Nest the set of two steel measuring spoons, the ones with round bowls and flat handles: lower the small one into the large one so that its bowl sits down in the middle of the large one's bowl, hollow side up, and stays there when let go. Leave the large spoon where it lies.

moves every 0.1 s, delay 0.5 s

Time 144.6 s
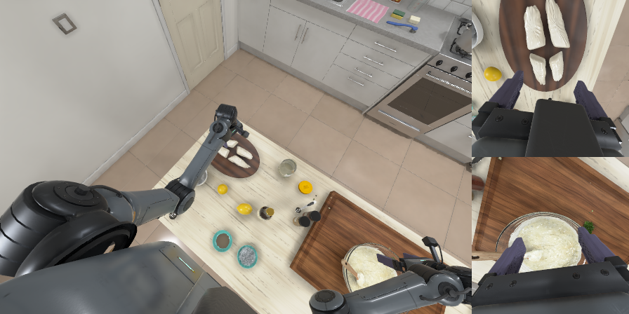C569 R652687216500599511600500502094e565644189 L496693348509600499574493567094e449649269

hold
B500496504
B499487516
B499474532
B500462546
B500452557
B500446564
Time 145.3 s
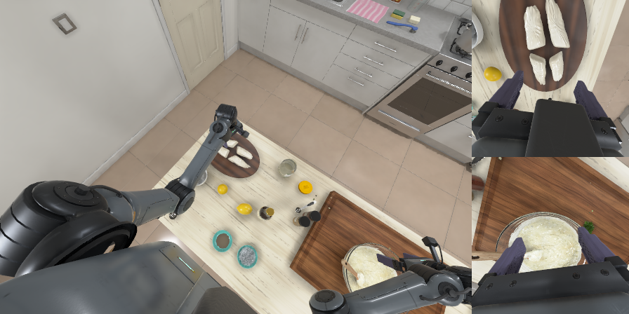C569 R652687216500599511600500502094e565644189 L496693348509600499574493567094e449649269

B500442568
B500442569
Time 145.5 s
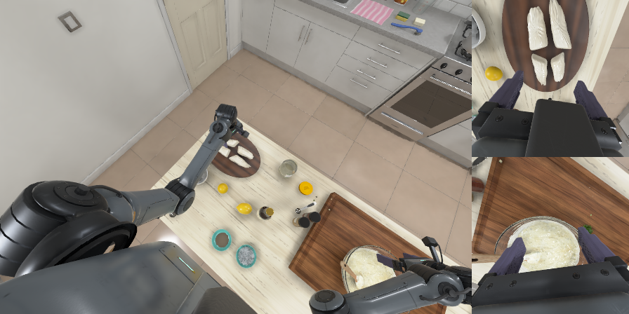C569 R652688216500599511600500502094e565644189 L496693348509600499574494567094e450649269

B501446565
B501453558
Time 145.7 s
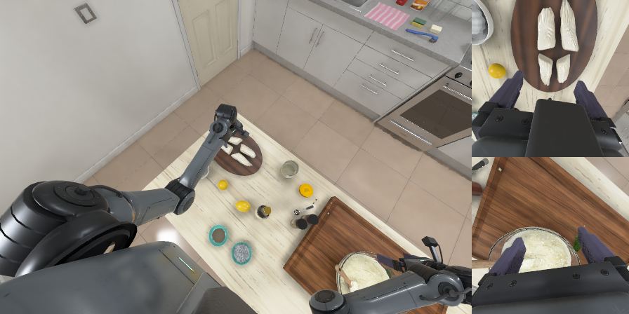C569 R652687216500599511600500502094e563644189 L496693348509600499574493567094e449649271

B500461547
B499472534
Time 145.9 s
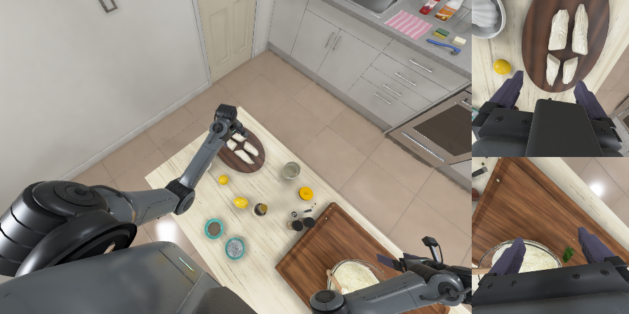C569 R652687216500599511600500502094e562644189 L496693348510600499574493567094e449649271

B499485519
B499494509
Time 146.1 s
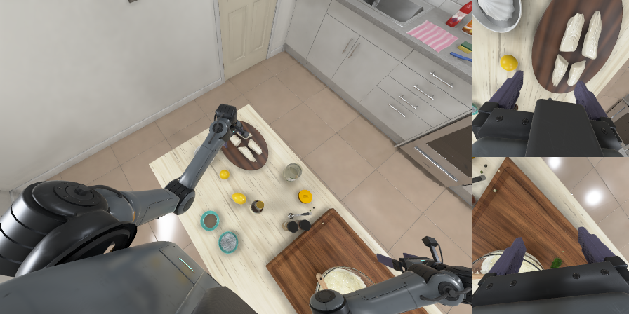C569 R652687216500599511600500502094e565644189 L496693347510600499574493567094e449649269

B495491512
B489480527
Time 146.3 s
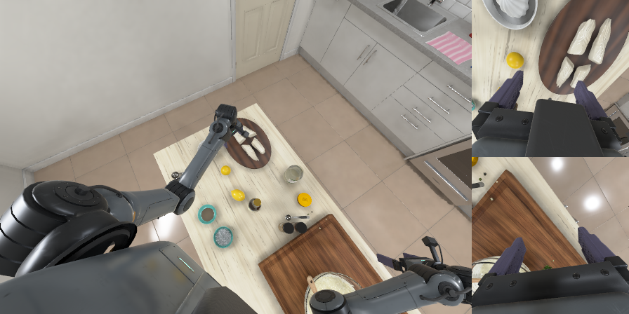C569 R652687216500599511600500502094e565644189 L496693348510600499574493567094e449649268

B483468543
B479459555
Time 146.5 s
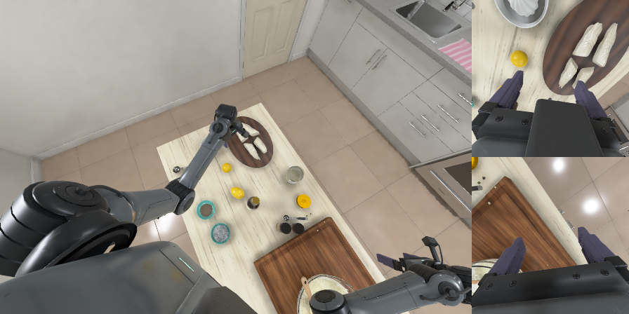C569 R652687216500599511600500502094e565644189 L497693347510600499574493567094e449649269

B476452563
B475448568
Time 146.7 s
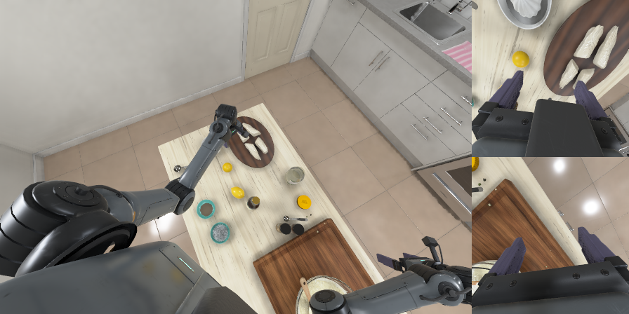C569 R652688216500599511600500502094e565644189 L496693348509600500574493567094e450649268

B475448569
B476451566
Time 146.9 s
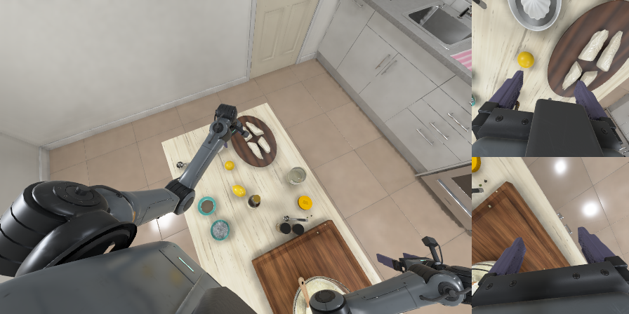C569 R652687216500599511600500502094e565644189 L496693348509600499574493567094e450649269

B478456559
B482464549
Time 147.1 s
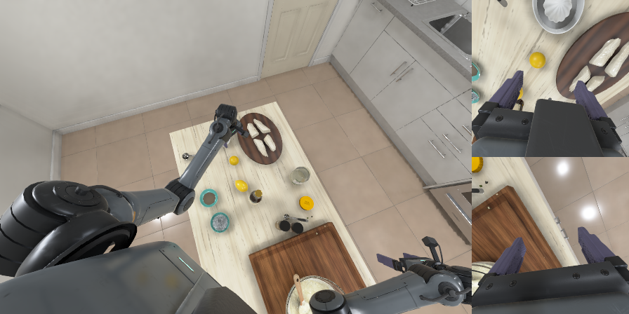C569 R652687216500599511600500502094e564644189 L496693348509600499574493567094e450649272

B487474536
B493486520
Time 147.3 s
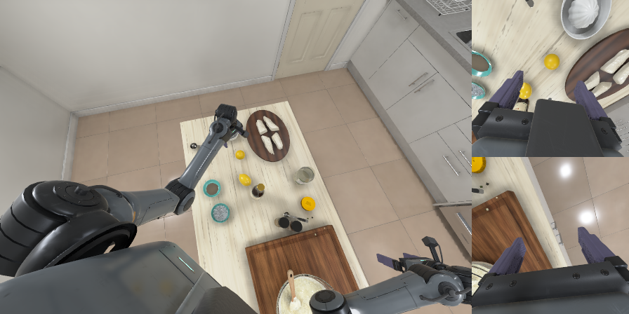C569 R652687216500599511600500502094e564644190 L496693347510600499574493567094e450649272

B496495509
B492495511
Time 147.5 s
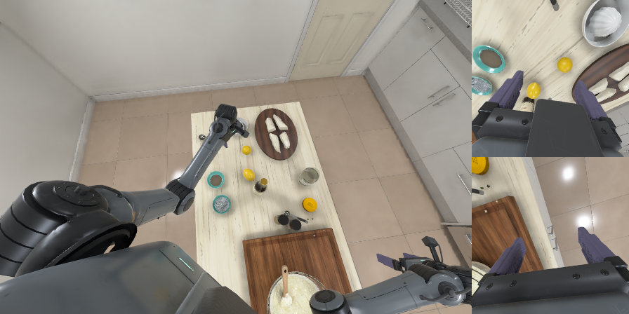C569 R652687216500599511600500502094e565644189 L496693347510600499574493567094e450649269

B483488525
B472480541
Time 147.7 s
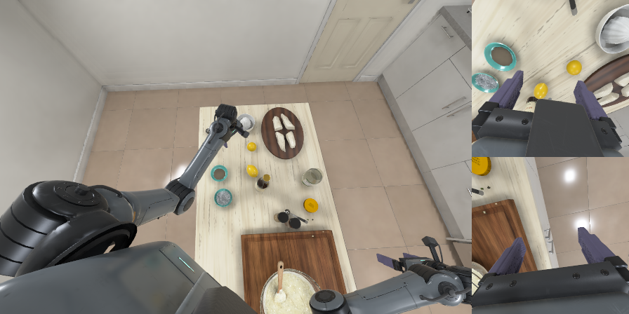C569 R652687216500599511600500502094e565644189 L496693347510600499574493567094e449649269

B464473554
B458468563
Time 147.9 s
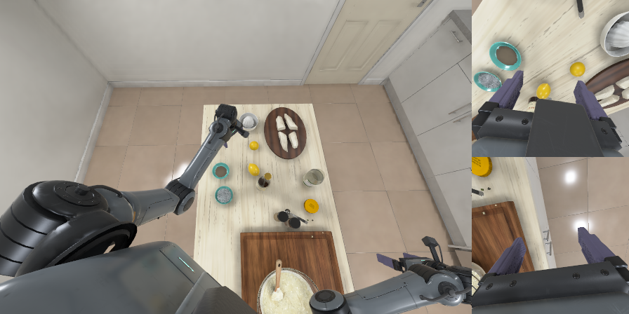C569 R652687216500599511600500502094e565644189 L496693348510600499574493567094e449649268

B455465568
B454464569
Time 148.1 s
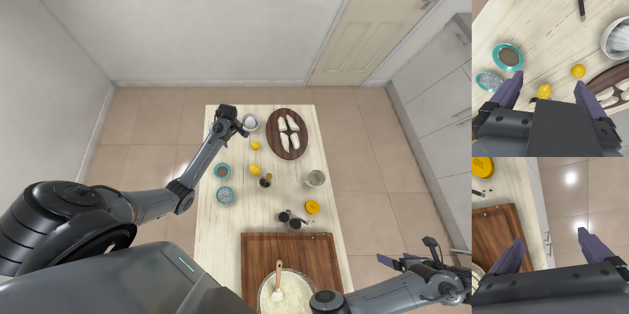C569 R652687216500599511600500502094e565644189 L496693348509600500574493567094e450649270

B456465567
B460469561
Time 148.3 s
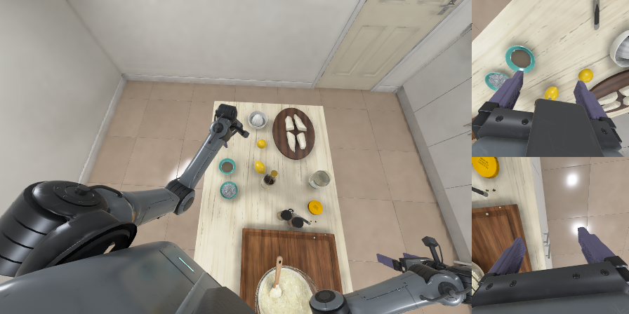C569 R652687216500599511600500502094e565644189 L496693348509600499574493567094e451649272

B466474551
B474481539
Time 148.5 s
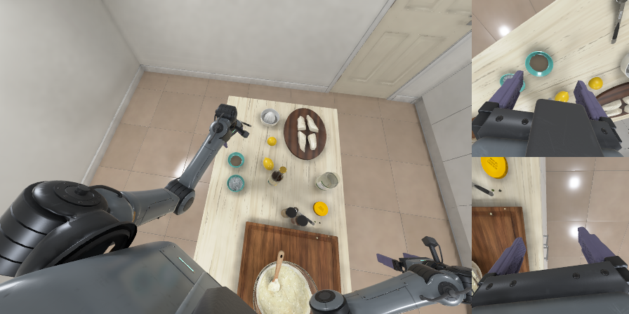C569 R652687216500599511600500502094e565644189 L496693348510600499574493567094e450649269

B484488525
B494495510
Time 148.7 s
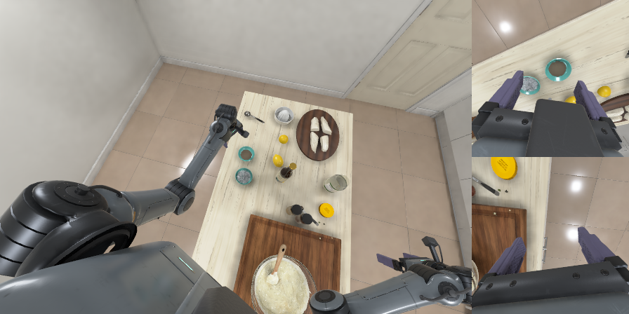C569 R652687216500599511600500502094e565644190 L496693348510600499574493567094e451649272

hold
hold
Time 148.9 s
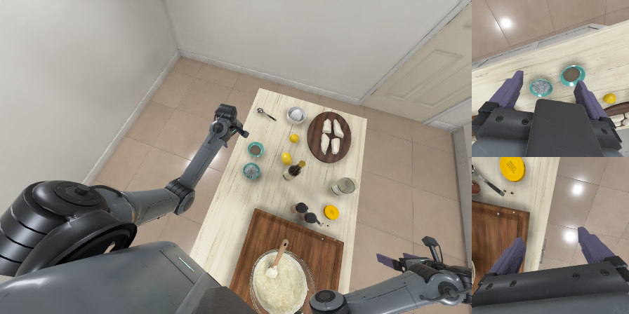C569 R652687216500599511600500502094e565644189 L496693347510600499574493567094e450649269

hold
hold
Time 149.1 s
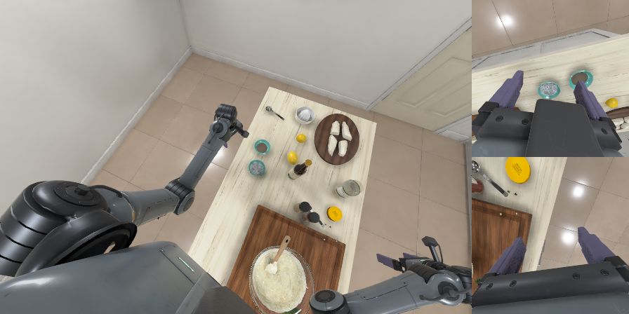C569 R652687216500599511600500502094e565644189 L496693347510600499574493567094e450649270

hold
R495510507503497501488
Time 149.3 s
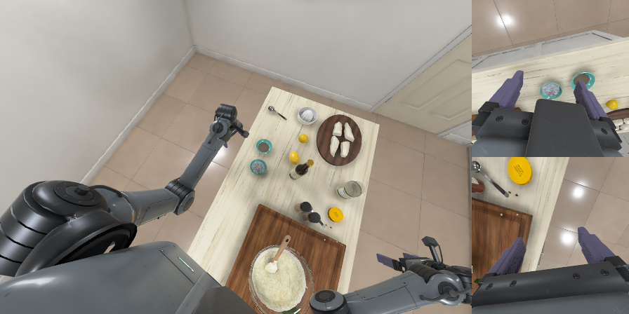C569 R652687216500599511600500502094e565644189 L496693347510600499574493567094e449649268

R490521514507493501466
R485530521511490502500
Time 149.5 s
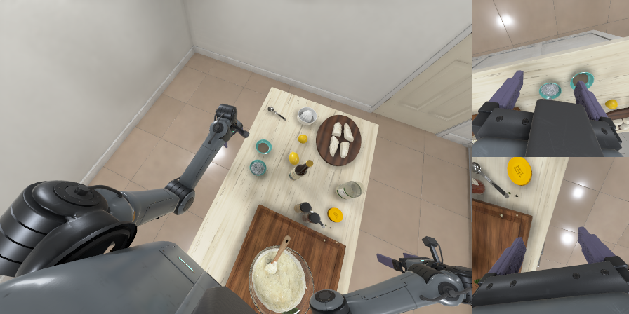C569 R652687216500599511600500502094e565644189 L496693348509600499574493567094e449649269

R482536524513488503460
R478541527515486504460
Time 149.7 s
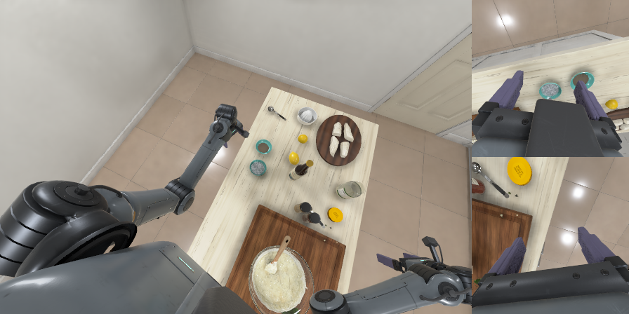C569 R652687216500599511600500502094e565644189 L496693348509600499574493567094e449649269

R474541527517484505465
R468537526518482506500
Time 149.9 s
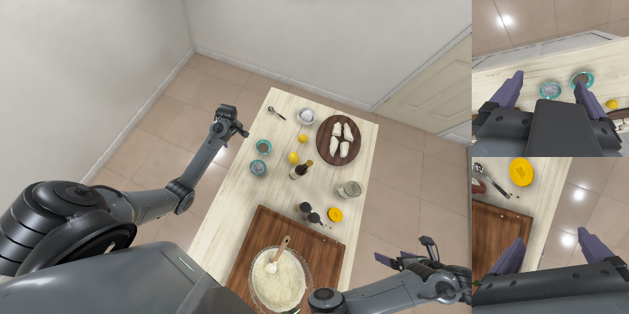C569 R651690218498599514600501506094e564644190 L496693348509600499574493567094e449649269

R462532524517482506500
R458523520516484507500
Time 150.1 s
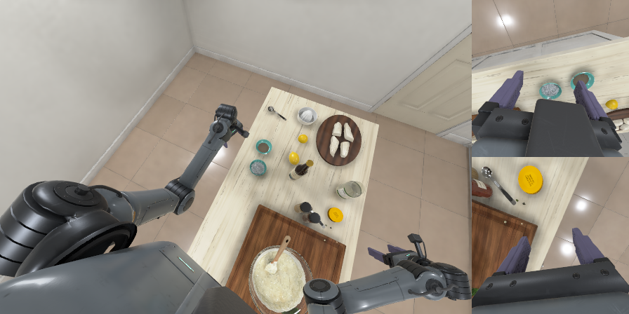C569 R646700224494596526599502517061e560644198 L496693348509600499574493567094e449649269

R458514515515487506500
R466508510511490504500
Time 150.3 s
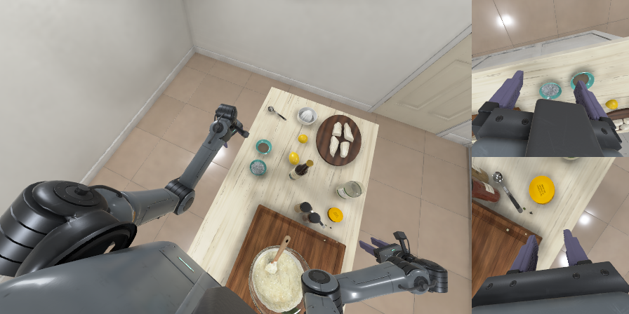C569 R642707229488593534597503526039e559643202 L496693348509600499574493567094e449649269

R474504506507493503500
R487501503503496502500
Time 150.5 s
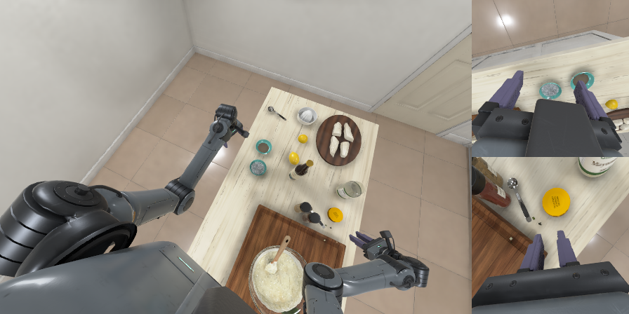C569 R634715235478587544592503540026e559641206 L496693348509600499574493567094e449649269

R497500500501499501500
hold
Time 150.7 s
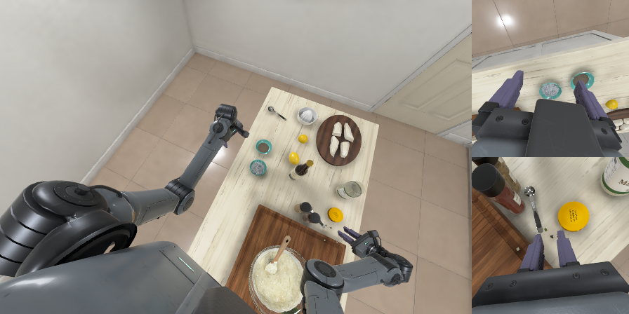C569 R625719239469580552586502550026e559640208 L496693348509600499574493567094e449649269

hold
R494509509
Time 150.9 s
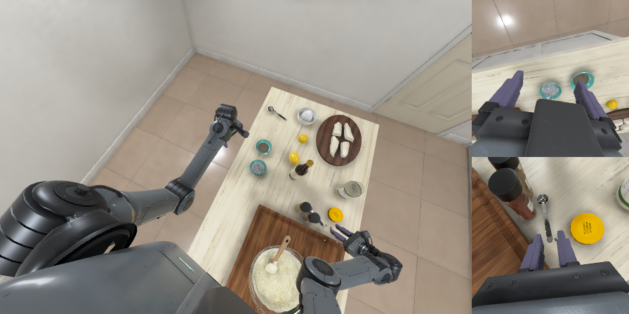C569 R618721241463575555583500556026e557641210 L496693348509600499574494567094e449649269

R488519518
R485522521500501501500
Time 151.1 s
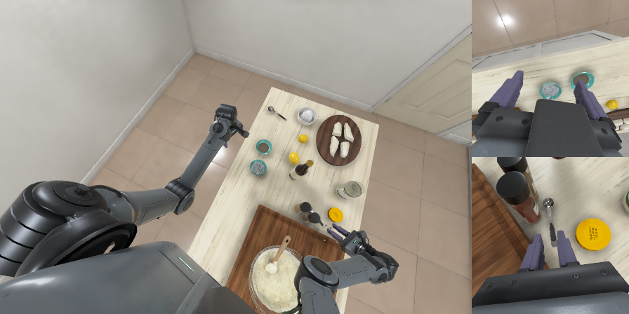C569 R615721241461573555581500558026e556641210 L496693348509600499574494567094e449649269

R488520519
R493516513499501500500
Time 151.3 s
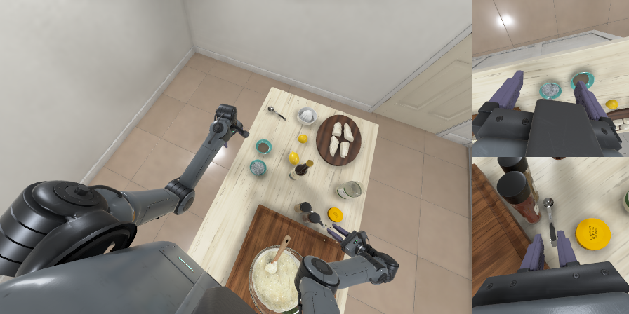C569 R616721241461573556582500558026e556641210 L496693348509600499574493567094e449649269

R496513506
R498512502
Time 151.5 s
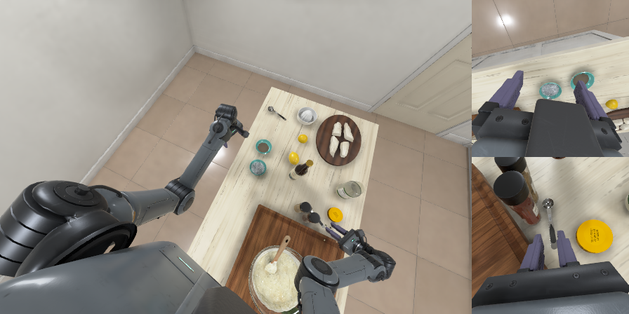C569 R613725245461573556582500558026e556641210 L496693348509600499574493567094e449649269

R498510501
R500505501
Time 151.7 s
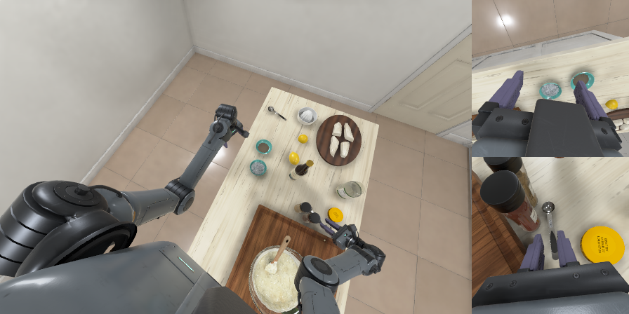C569 R610730249460573556582501557026e556641210 L496693348509600499574493567094e449649269

hold
hold
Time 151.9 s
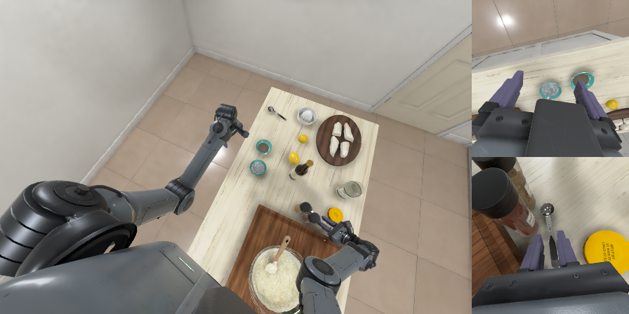C569 R609733251461573556582501557026e557640209 L496693348509600499574493567094e449649269

hold
R499500500500500500483
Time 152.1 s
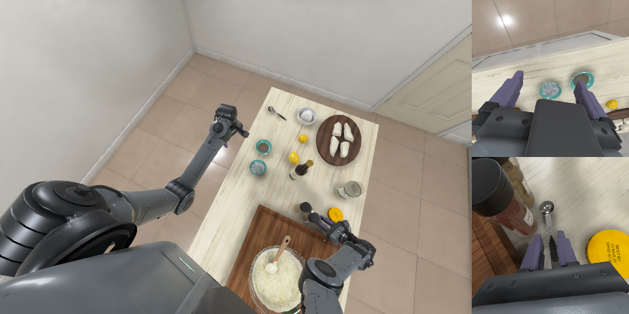C569 R609735251461573556582501557026e558640209 L496693348509600499574493567094e449649269

hold
hold
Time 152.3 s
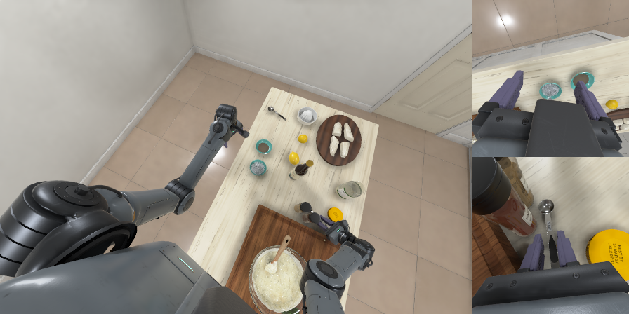C569 R609735251461573556582501557026e559640208 L496693348509600499574493567094e449649269

hold
hold
hold
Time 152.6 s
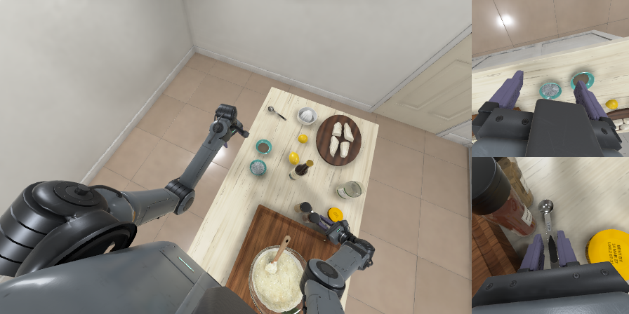C569 R609735251461573556582501557026e559640208 L496693348509600499574493567094e449649269

R501499500500500500496
R501490500
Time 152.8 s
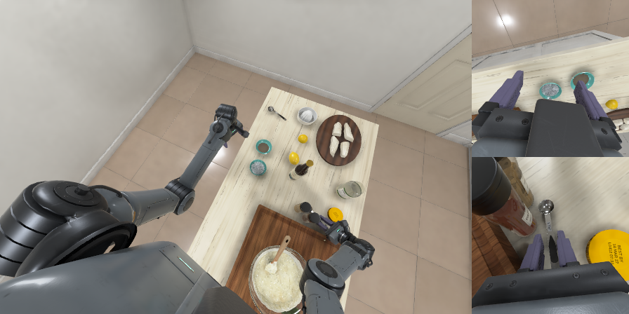C569 R609735251461573556582501557024e559640208 L496693348509600499574493567094e449649269

R503479499
R509467496500502500504
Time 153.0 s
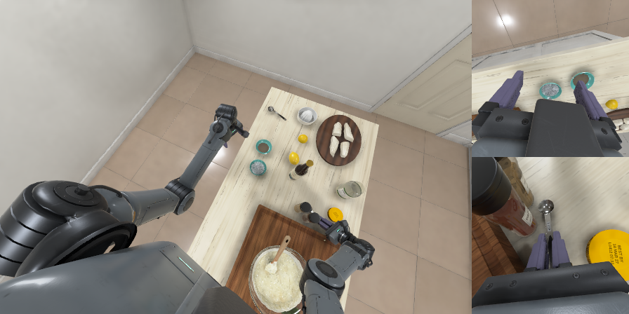C569 R609735251461573556582501557013e559640208 L496693348509600499574493567094e449649269

R518459491500503500500
R529459487500504500500
R536465485501505500500
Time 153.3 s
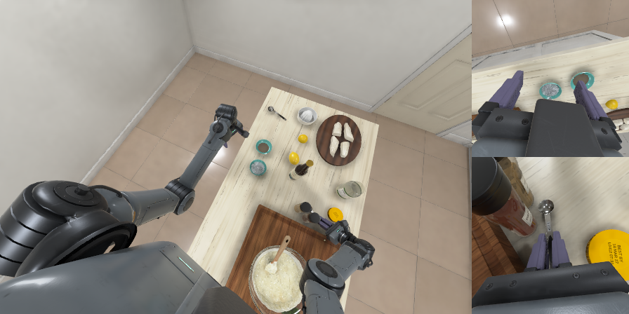C569 R609735251461573556582501557012e559640208 L496693348509600499574493567094e449649269

R534474486501506500500
R528483490500505500500
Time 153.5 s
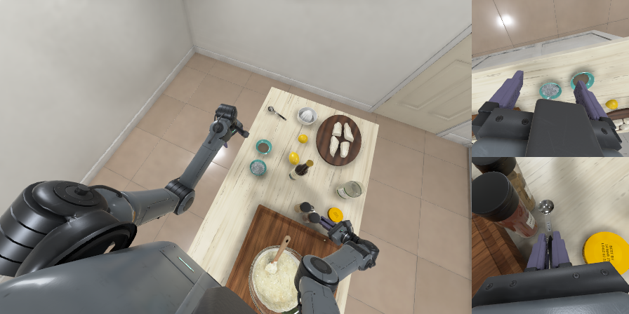C569 R611727250462574556583501555012e554640212 L496693348509600499574494567094e449649269

R515492495
hold
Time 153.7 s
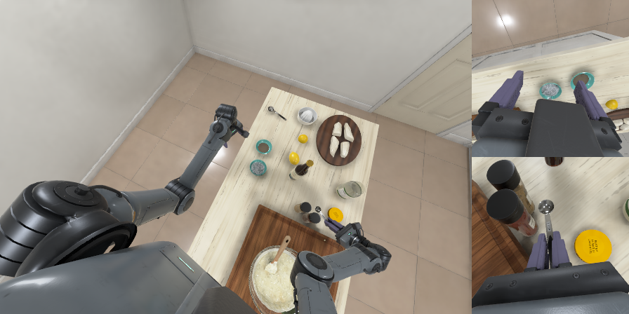C569 R617717248464574557585500553012e554639214 L496693348509600499574494567094e449649269

hold
hold
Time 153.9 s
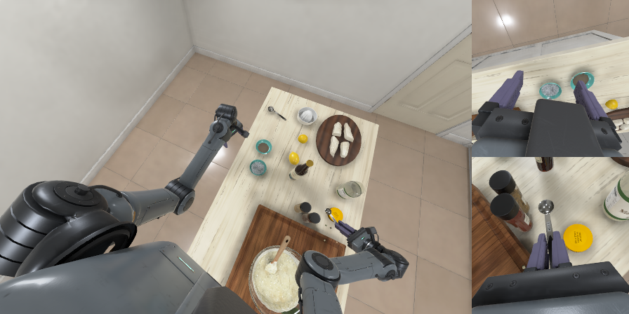C569 R623712245466573559587500550012e556639214 L496693348509600499574493567094e449649269

B501500500
B505503503
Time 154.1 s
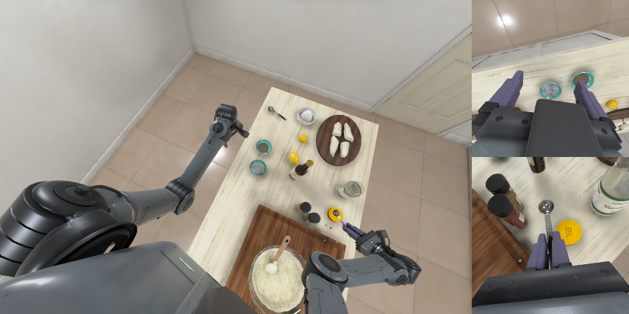C569 R628709243468573560588500547012e561637213 L496693348510600499574493567094e449649269

B512507509
B520511516
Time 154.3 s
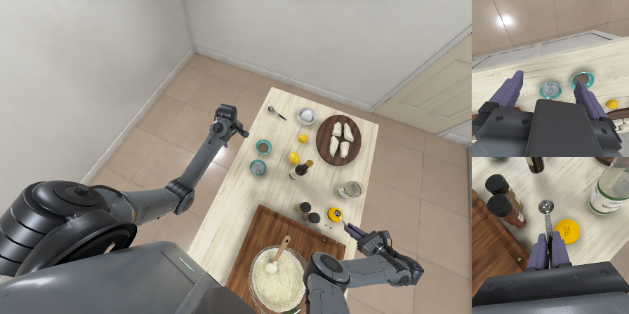C569 R628709243468573560588500547012e561637213 L496693348509600499574493567094e449649269

B528516522
B535520528
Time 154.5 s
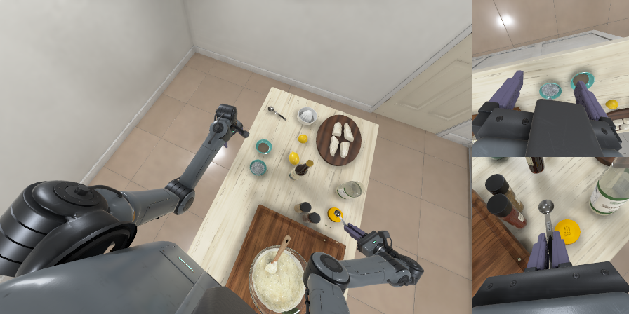C569 R628709243468573560588500547012e561637213 L496693348509600499574494567094e449649269

B542524533
B547528537
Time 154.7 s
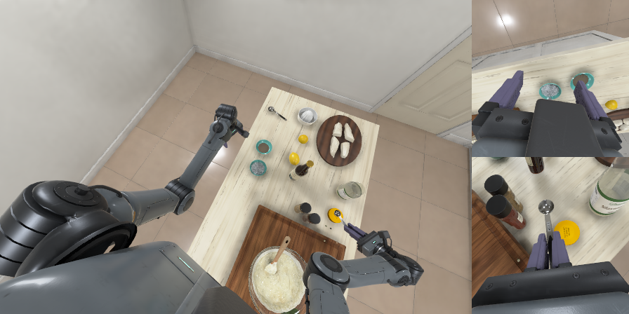C569 R628709243468573560588500547012e561637213 L496693347509600499574494567094e449649269

B551530540
B554532543
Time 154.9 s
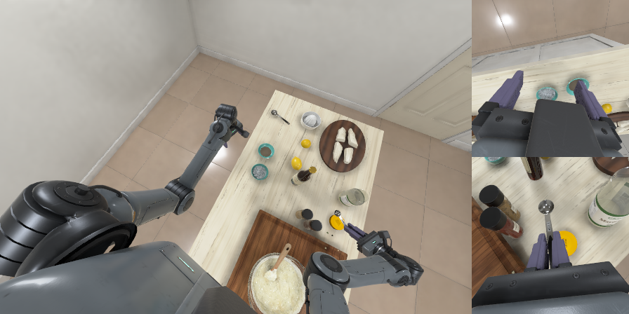C569 R628709243468573560588500547012e561637211 L496693347509600499574493567094e450649267

B556534545
R500500501 B558535546
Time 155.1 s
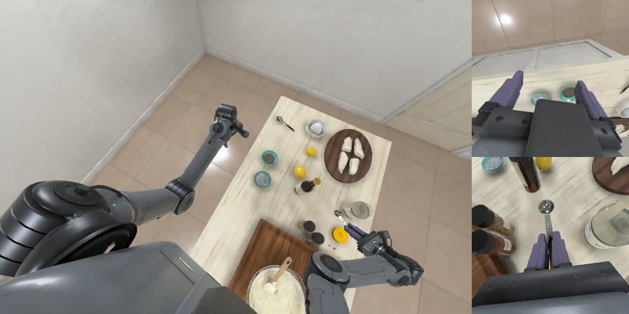C569 R628709243468573560588500547012e561637209 L496693347509600499574493567094e450649266

B558534546
B556534545
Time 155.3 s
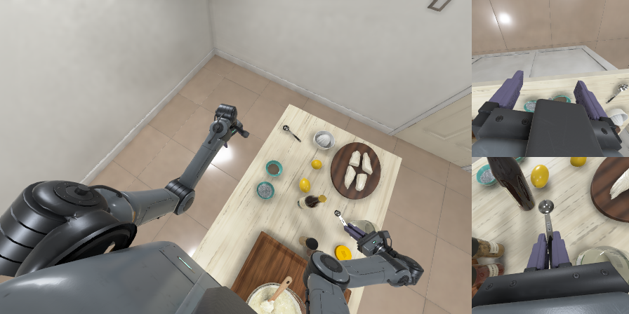C569 R628709243468573560588500547012e561637208 L496693348510600499574493567094e450649266

B553532543
B550530540
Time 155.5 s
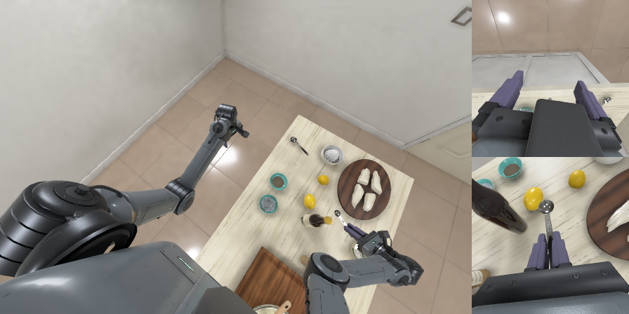C569 R628709243468574560588500547012e561637208 L496693347510600499574493567094e450649265

B545527537
B540523532
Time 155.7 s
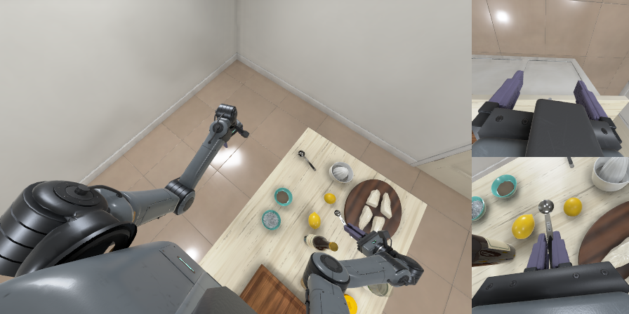C569 R628709243468573560588500547012e561637213 L496693348510600499574493567094e449649269

B533519527
B526515521
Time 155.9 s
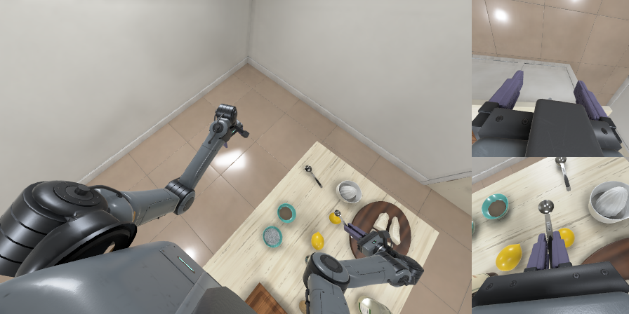C569 R629709243468573560588500547012e561637208 L496693348510600499574493567094e450649265

B519511515
B511506508
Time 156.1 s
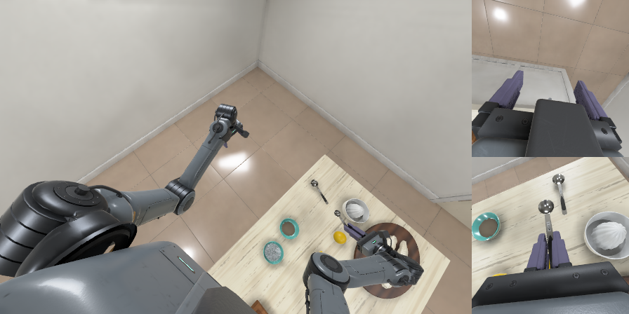C569 R628709243468573560588500547012e561637209 L496693348510600499574493567094e450649266

hold
hold
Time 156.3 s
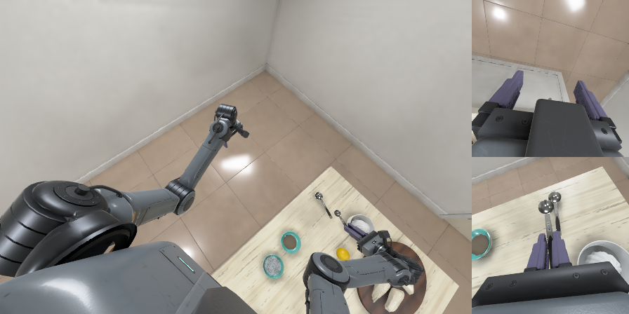C569 R628709243468573560588500547012e561637213 L496693348510600499574493567094e449649268

hold
hold
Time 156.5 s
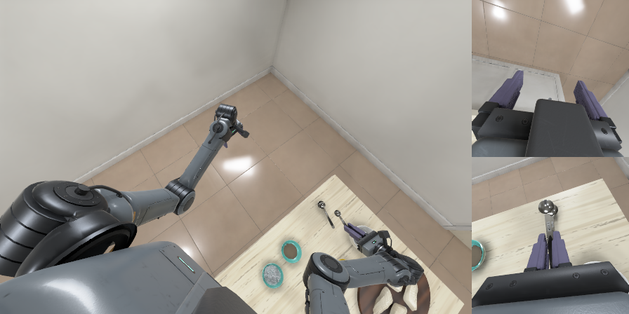C569 R628709243468573560588500547012e561637213 L496693348510600499574493567094e450649268

R494508495500501500500
R486516488501503501500
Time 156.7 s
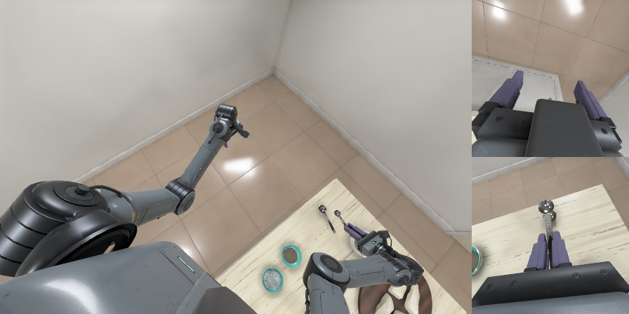C569 R628709243468573560588500547012e561637213 L496693348510600499574493567094e450649269

R478518482502504501500
R475515480501504501500
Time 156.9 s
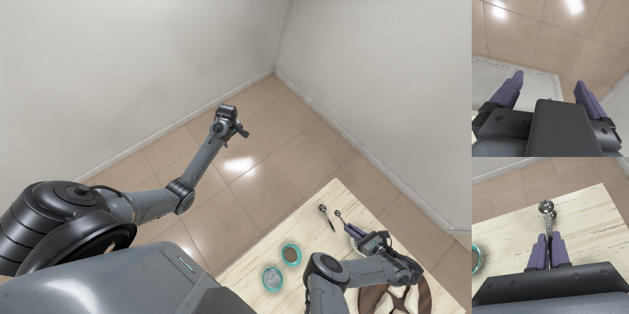C569 R628709243468573560588500547012e561637213 L496693347509600499574494567094e450649269

R477510482500503501500
R482506487500502501500
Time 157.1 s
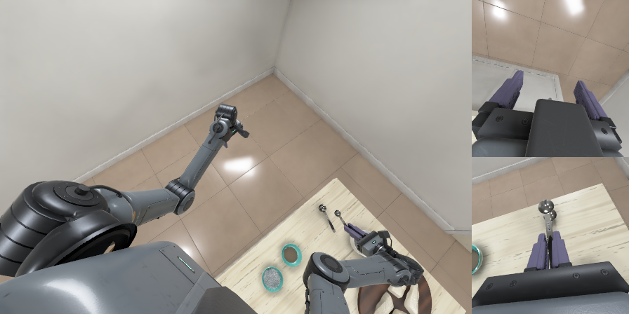C569 R628709243468573560588500547012e561637213 L496693348509600499574493567094e449649269

R490503493
hold
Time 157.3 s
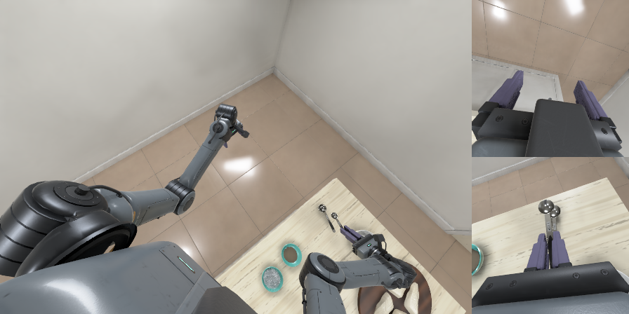C569 R624714240469572562590500544012e559638213 L496693348509600499574494567094e449649269

hold
hold
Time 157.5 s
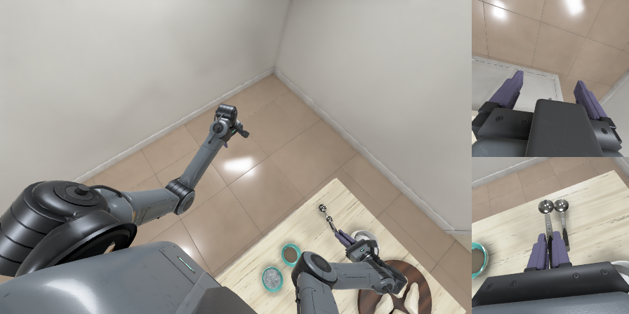C569 R619717235471572563591500542012e554640213 L496693348509600499574494567094e449649269

R505505511
R509511522501501500500
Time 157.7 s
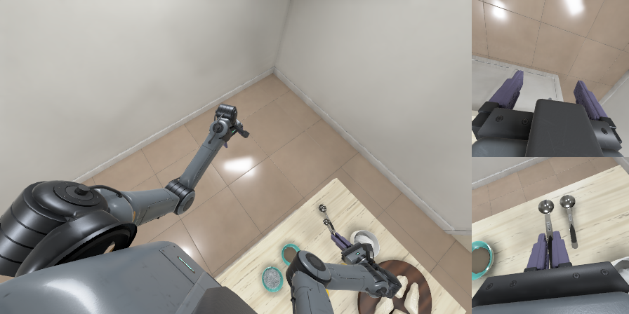C569 R615718233471572563591501540012e551641214 L496693348509600499574494567094e449649269

R512512527
R512513526
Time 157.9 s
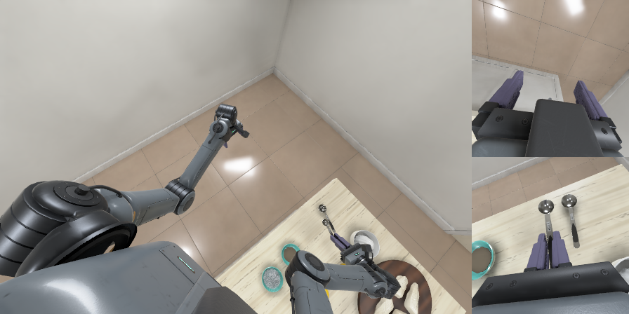C569 R615718232471572563591501541012e550641214 L496693348509600499574493567094e449649269

R511514525
R510513522
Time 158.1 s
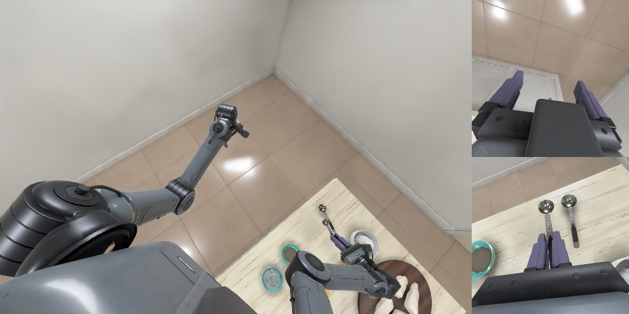C569 R616719234471572563591501541012e551640213 L496693348509600499574494567094e449649269

R507511514500501500500
R504509507
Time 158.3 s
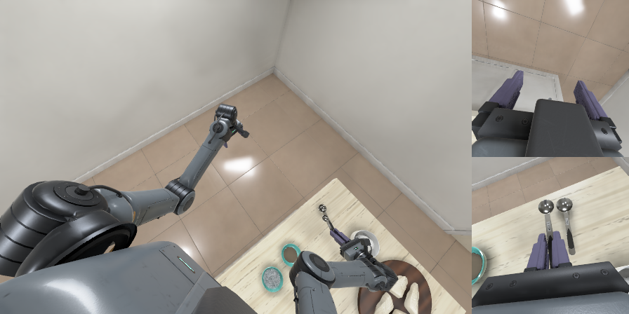C569 R618721239471571564592501540012e553640213 L496693348509600499574493567094e449649269

R501510502
R500510500
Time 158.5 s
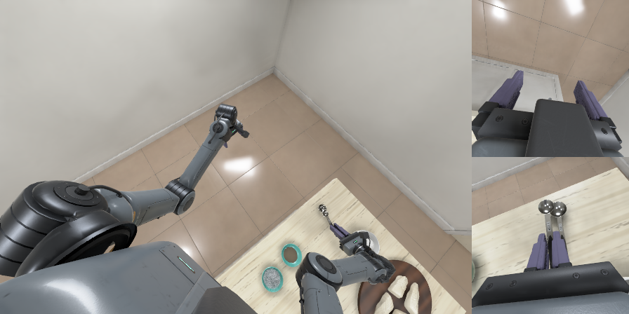C569 R620724245471571564592501540012e557639213 L496693348509600499574493567094e449649269

R500509500
R500509500
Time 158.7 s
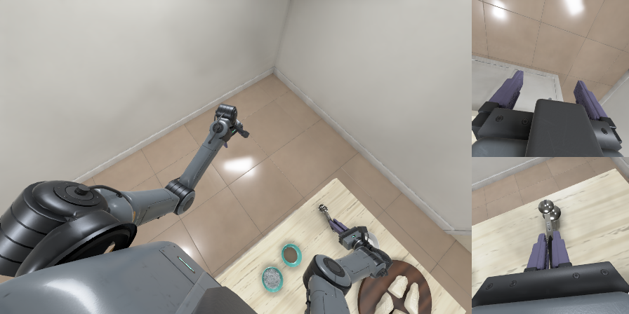C569 R622727250471571564592501540012e563637211 L496693348509600499574493567094e449649269

hold
hold
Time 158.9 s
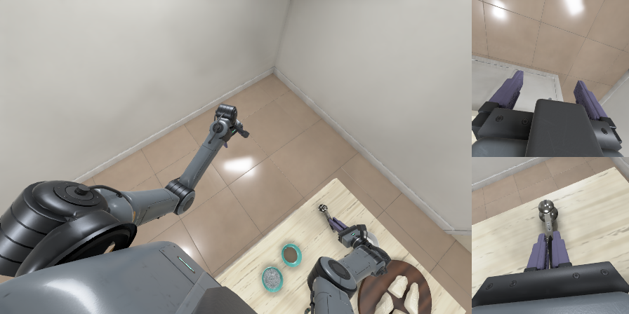C569 R623729250472571564592501539012e564637210 L496693348509600499574493567094e449649269

hold
hold
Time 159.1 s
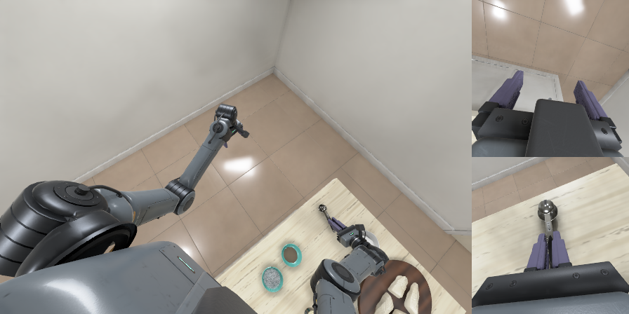C569 R623732250472571564592501539012e567637208 L496693348509600499574493567094e449649269

R500500500500500500512
hold
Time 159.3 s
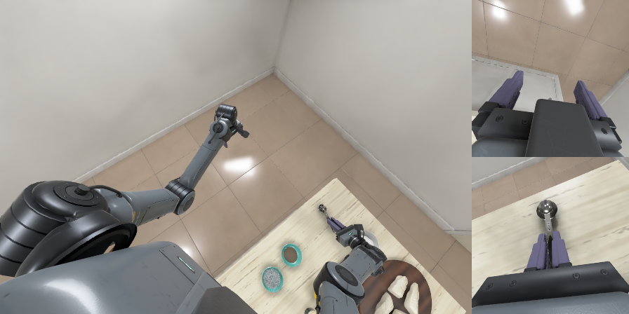C569 R623733250472571564592501539012e568637207 L496693348509600499574493567094e449649269

hold
hold
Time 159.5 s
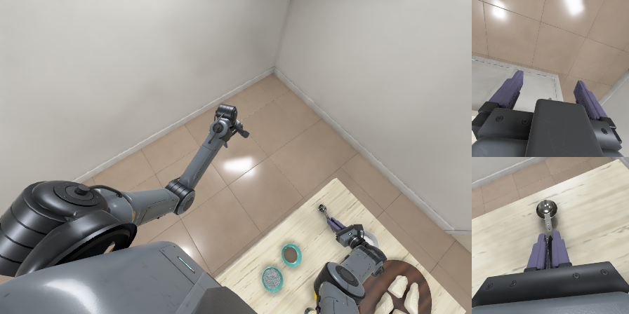C569 R623733250472571564592501539012e568637207 L496693348509600499574493567094e449649269

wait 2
R500499500
R500493500
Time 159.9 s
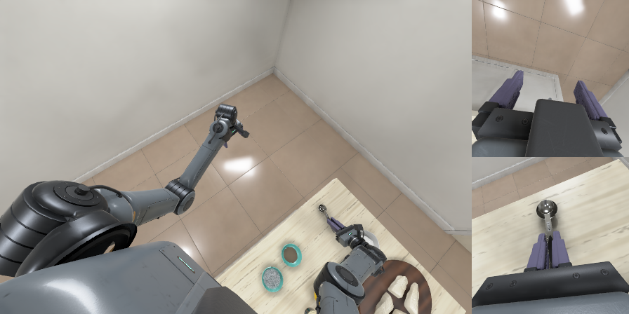C569 R623733250472571564592501539012e568637207 L496693348509600499574493567094e449649269

R500486499500500500514
R502480495 L500500500
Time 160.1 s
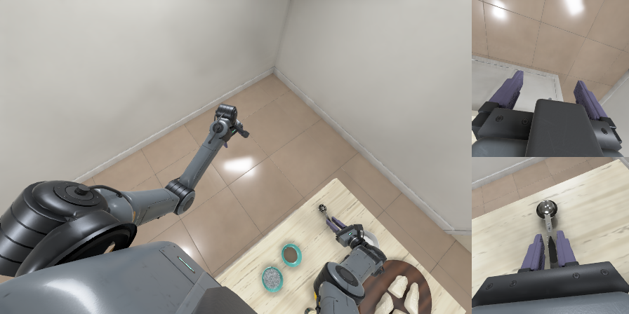C569 R623733250472571564592501539024e568637207 L496693348509600499574493567094e449649269

R504476490500500500539
R506472485
R508470481500500500540
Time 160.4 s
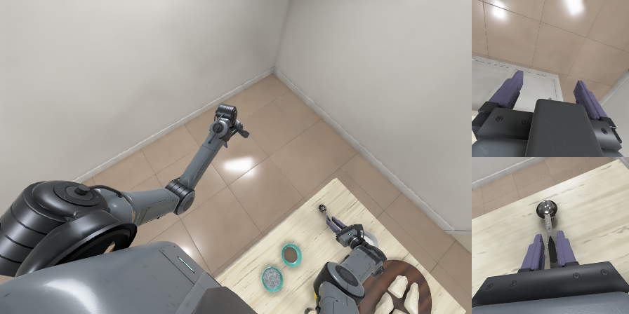C569 R623733250472571564592501539024e568637207 L496693348509600499574493567094e449649269

R508473482500500500536
R506479486
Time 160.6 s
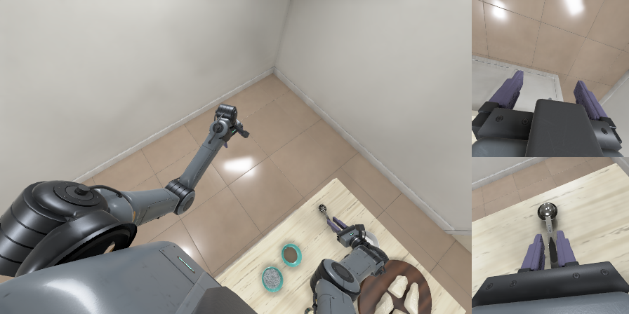C569 R623730250472571564592501539024e565637209 L496693348509600499574493567094e449649269

R503488493
hold
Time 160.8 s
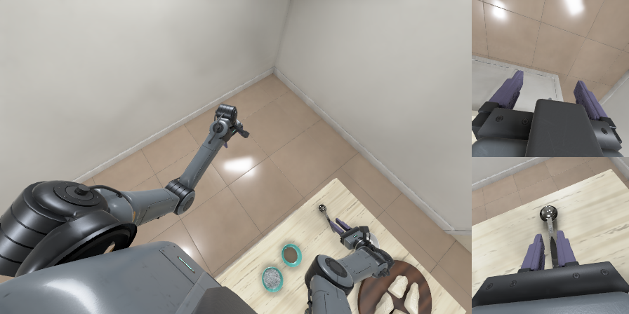C569 R624724248472571564592501539030e562637212 L496693348509600499574493567094e449649269

R500500500
hold
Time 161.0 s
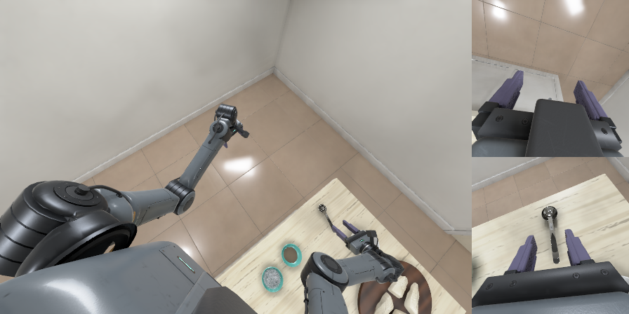C569 R625718244472571564592501539059e560638213 L496693348509600499574493567094e449649269

hold
hold
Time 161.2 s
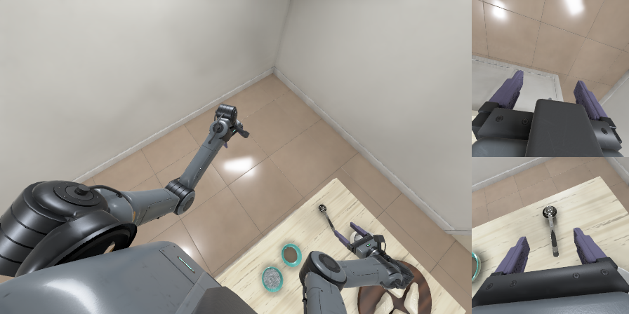C569 R627712240472571564592501539080e559638214 L496693348509600499574493567094e449649269

hold
hold
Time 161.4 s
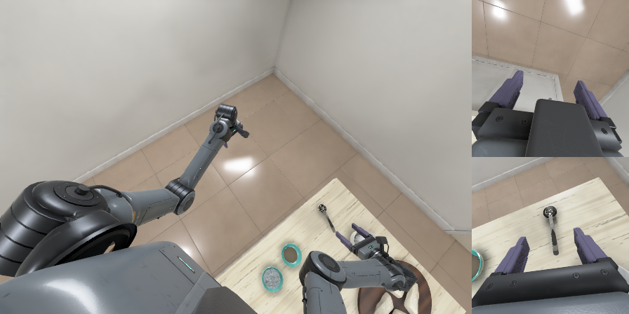C569 R627712240472571564592501539080e559638214 L496693348509600499574493567094e449649269

hold
hold
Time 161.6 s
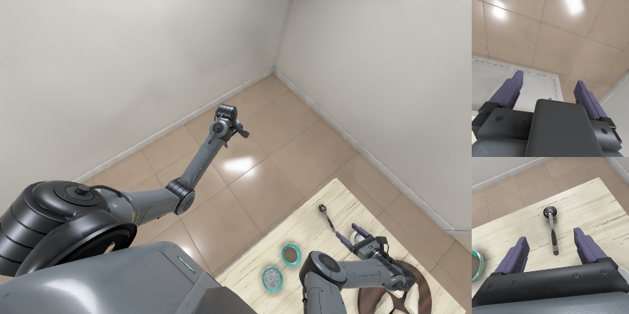C569 R627712240472571564592501539080e559638214 L496693348509600499574493567094e449649269

hold
hold
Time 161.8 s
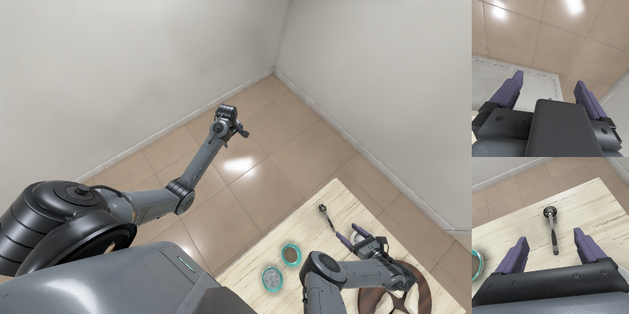C569 R627712240472571564592501539080e559638214 L496693348509600499574493567094e449649269

hold
hold
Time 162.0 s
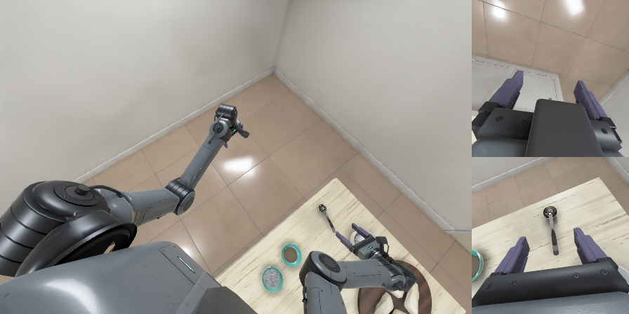C569 R627712240472571564592501539080e559638214 L496693348509600499574493567094e449649269

done
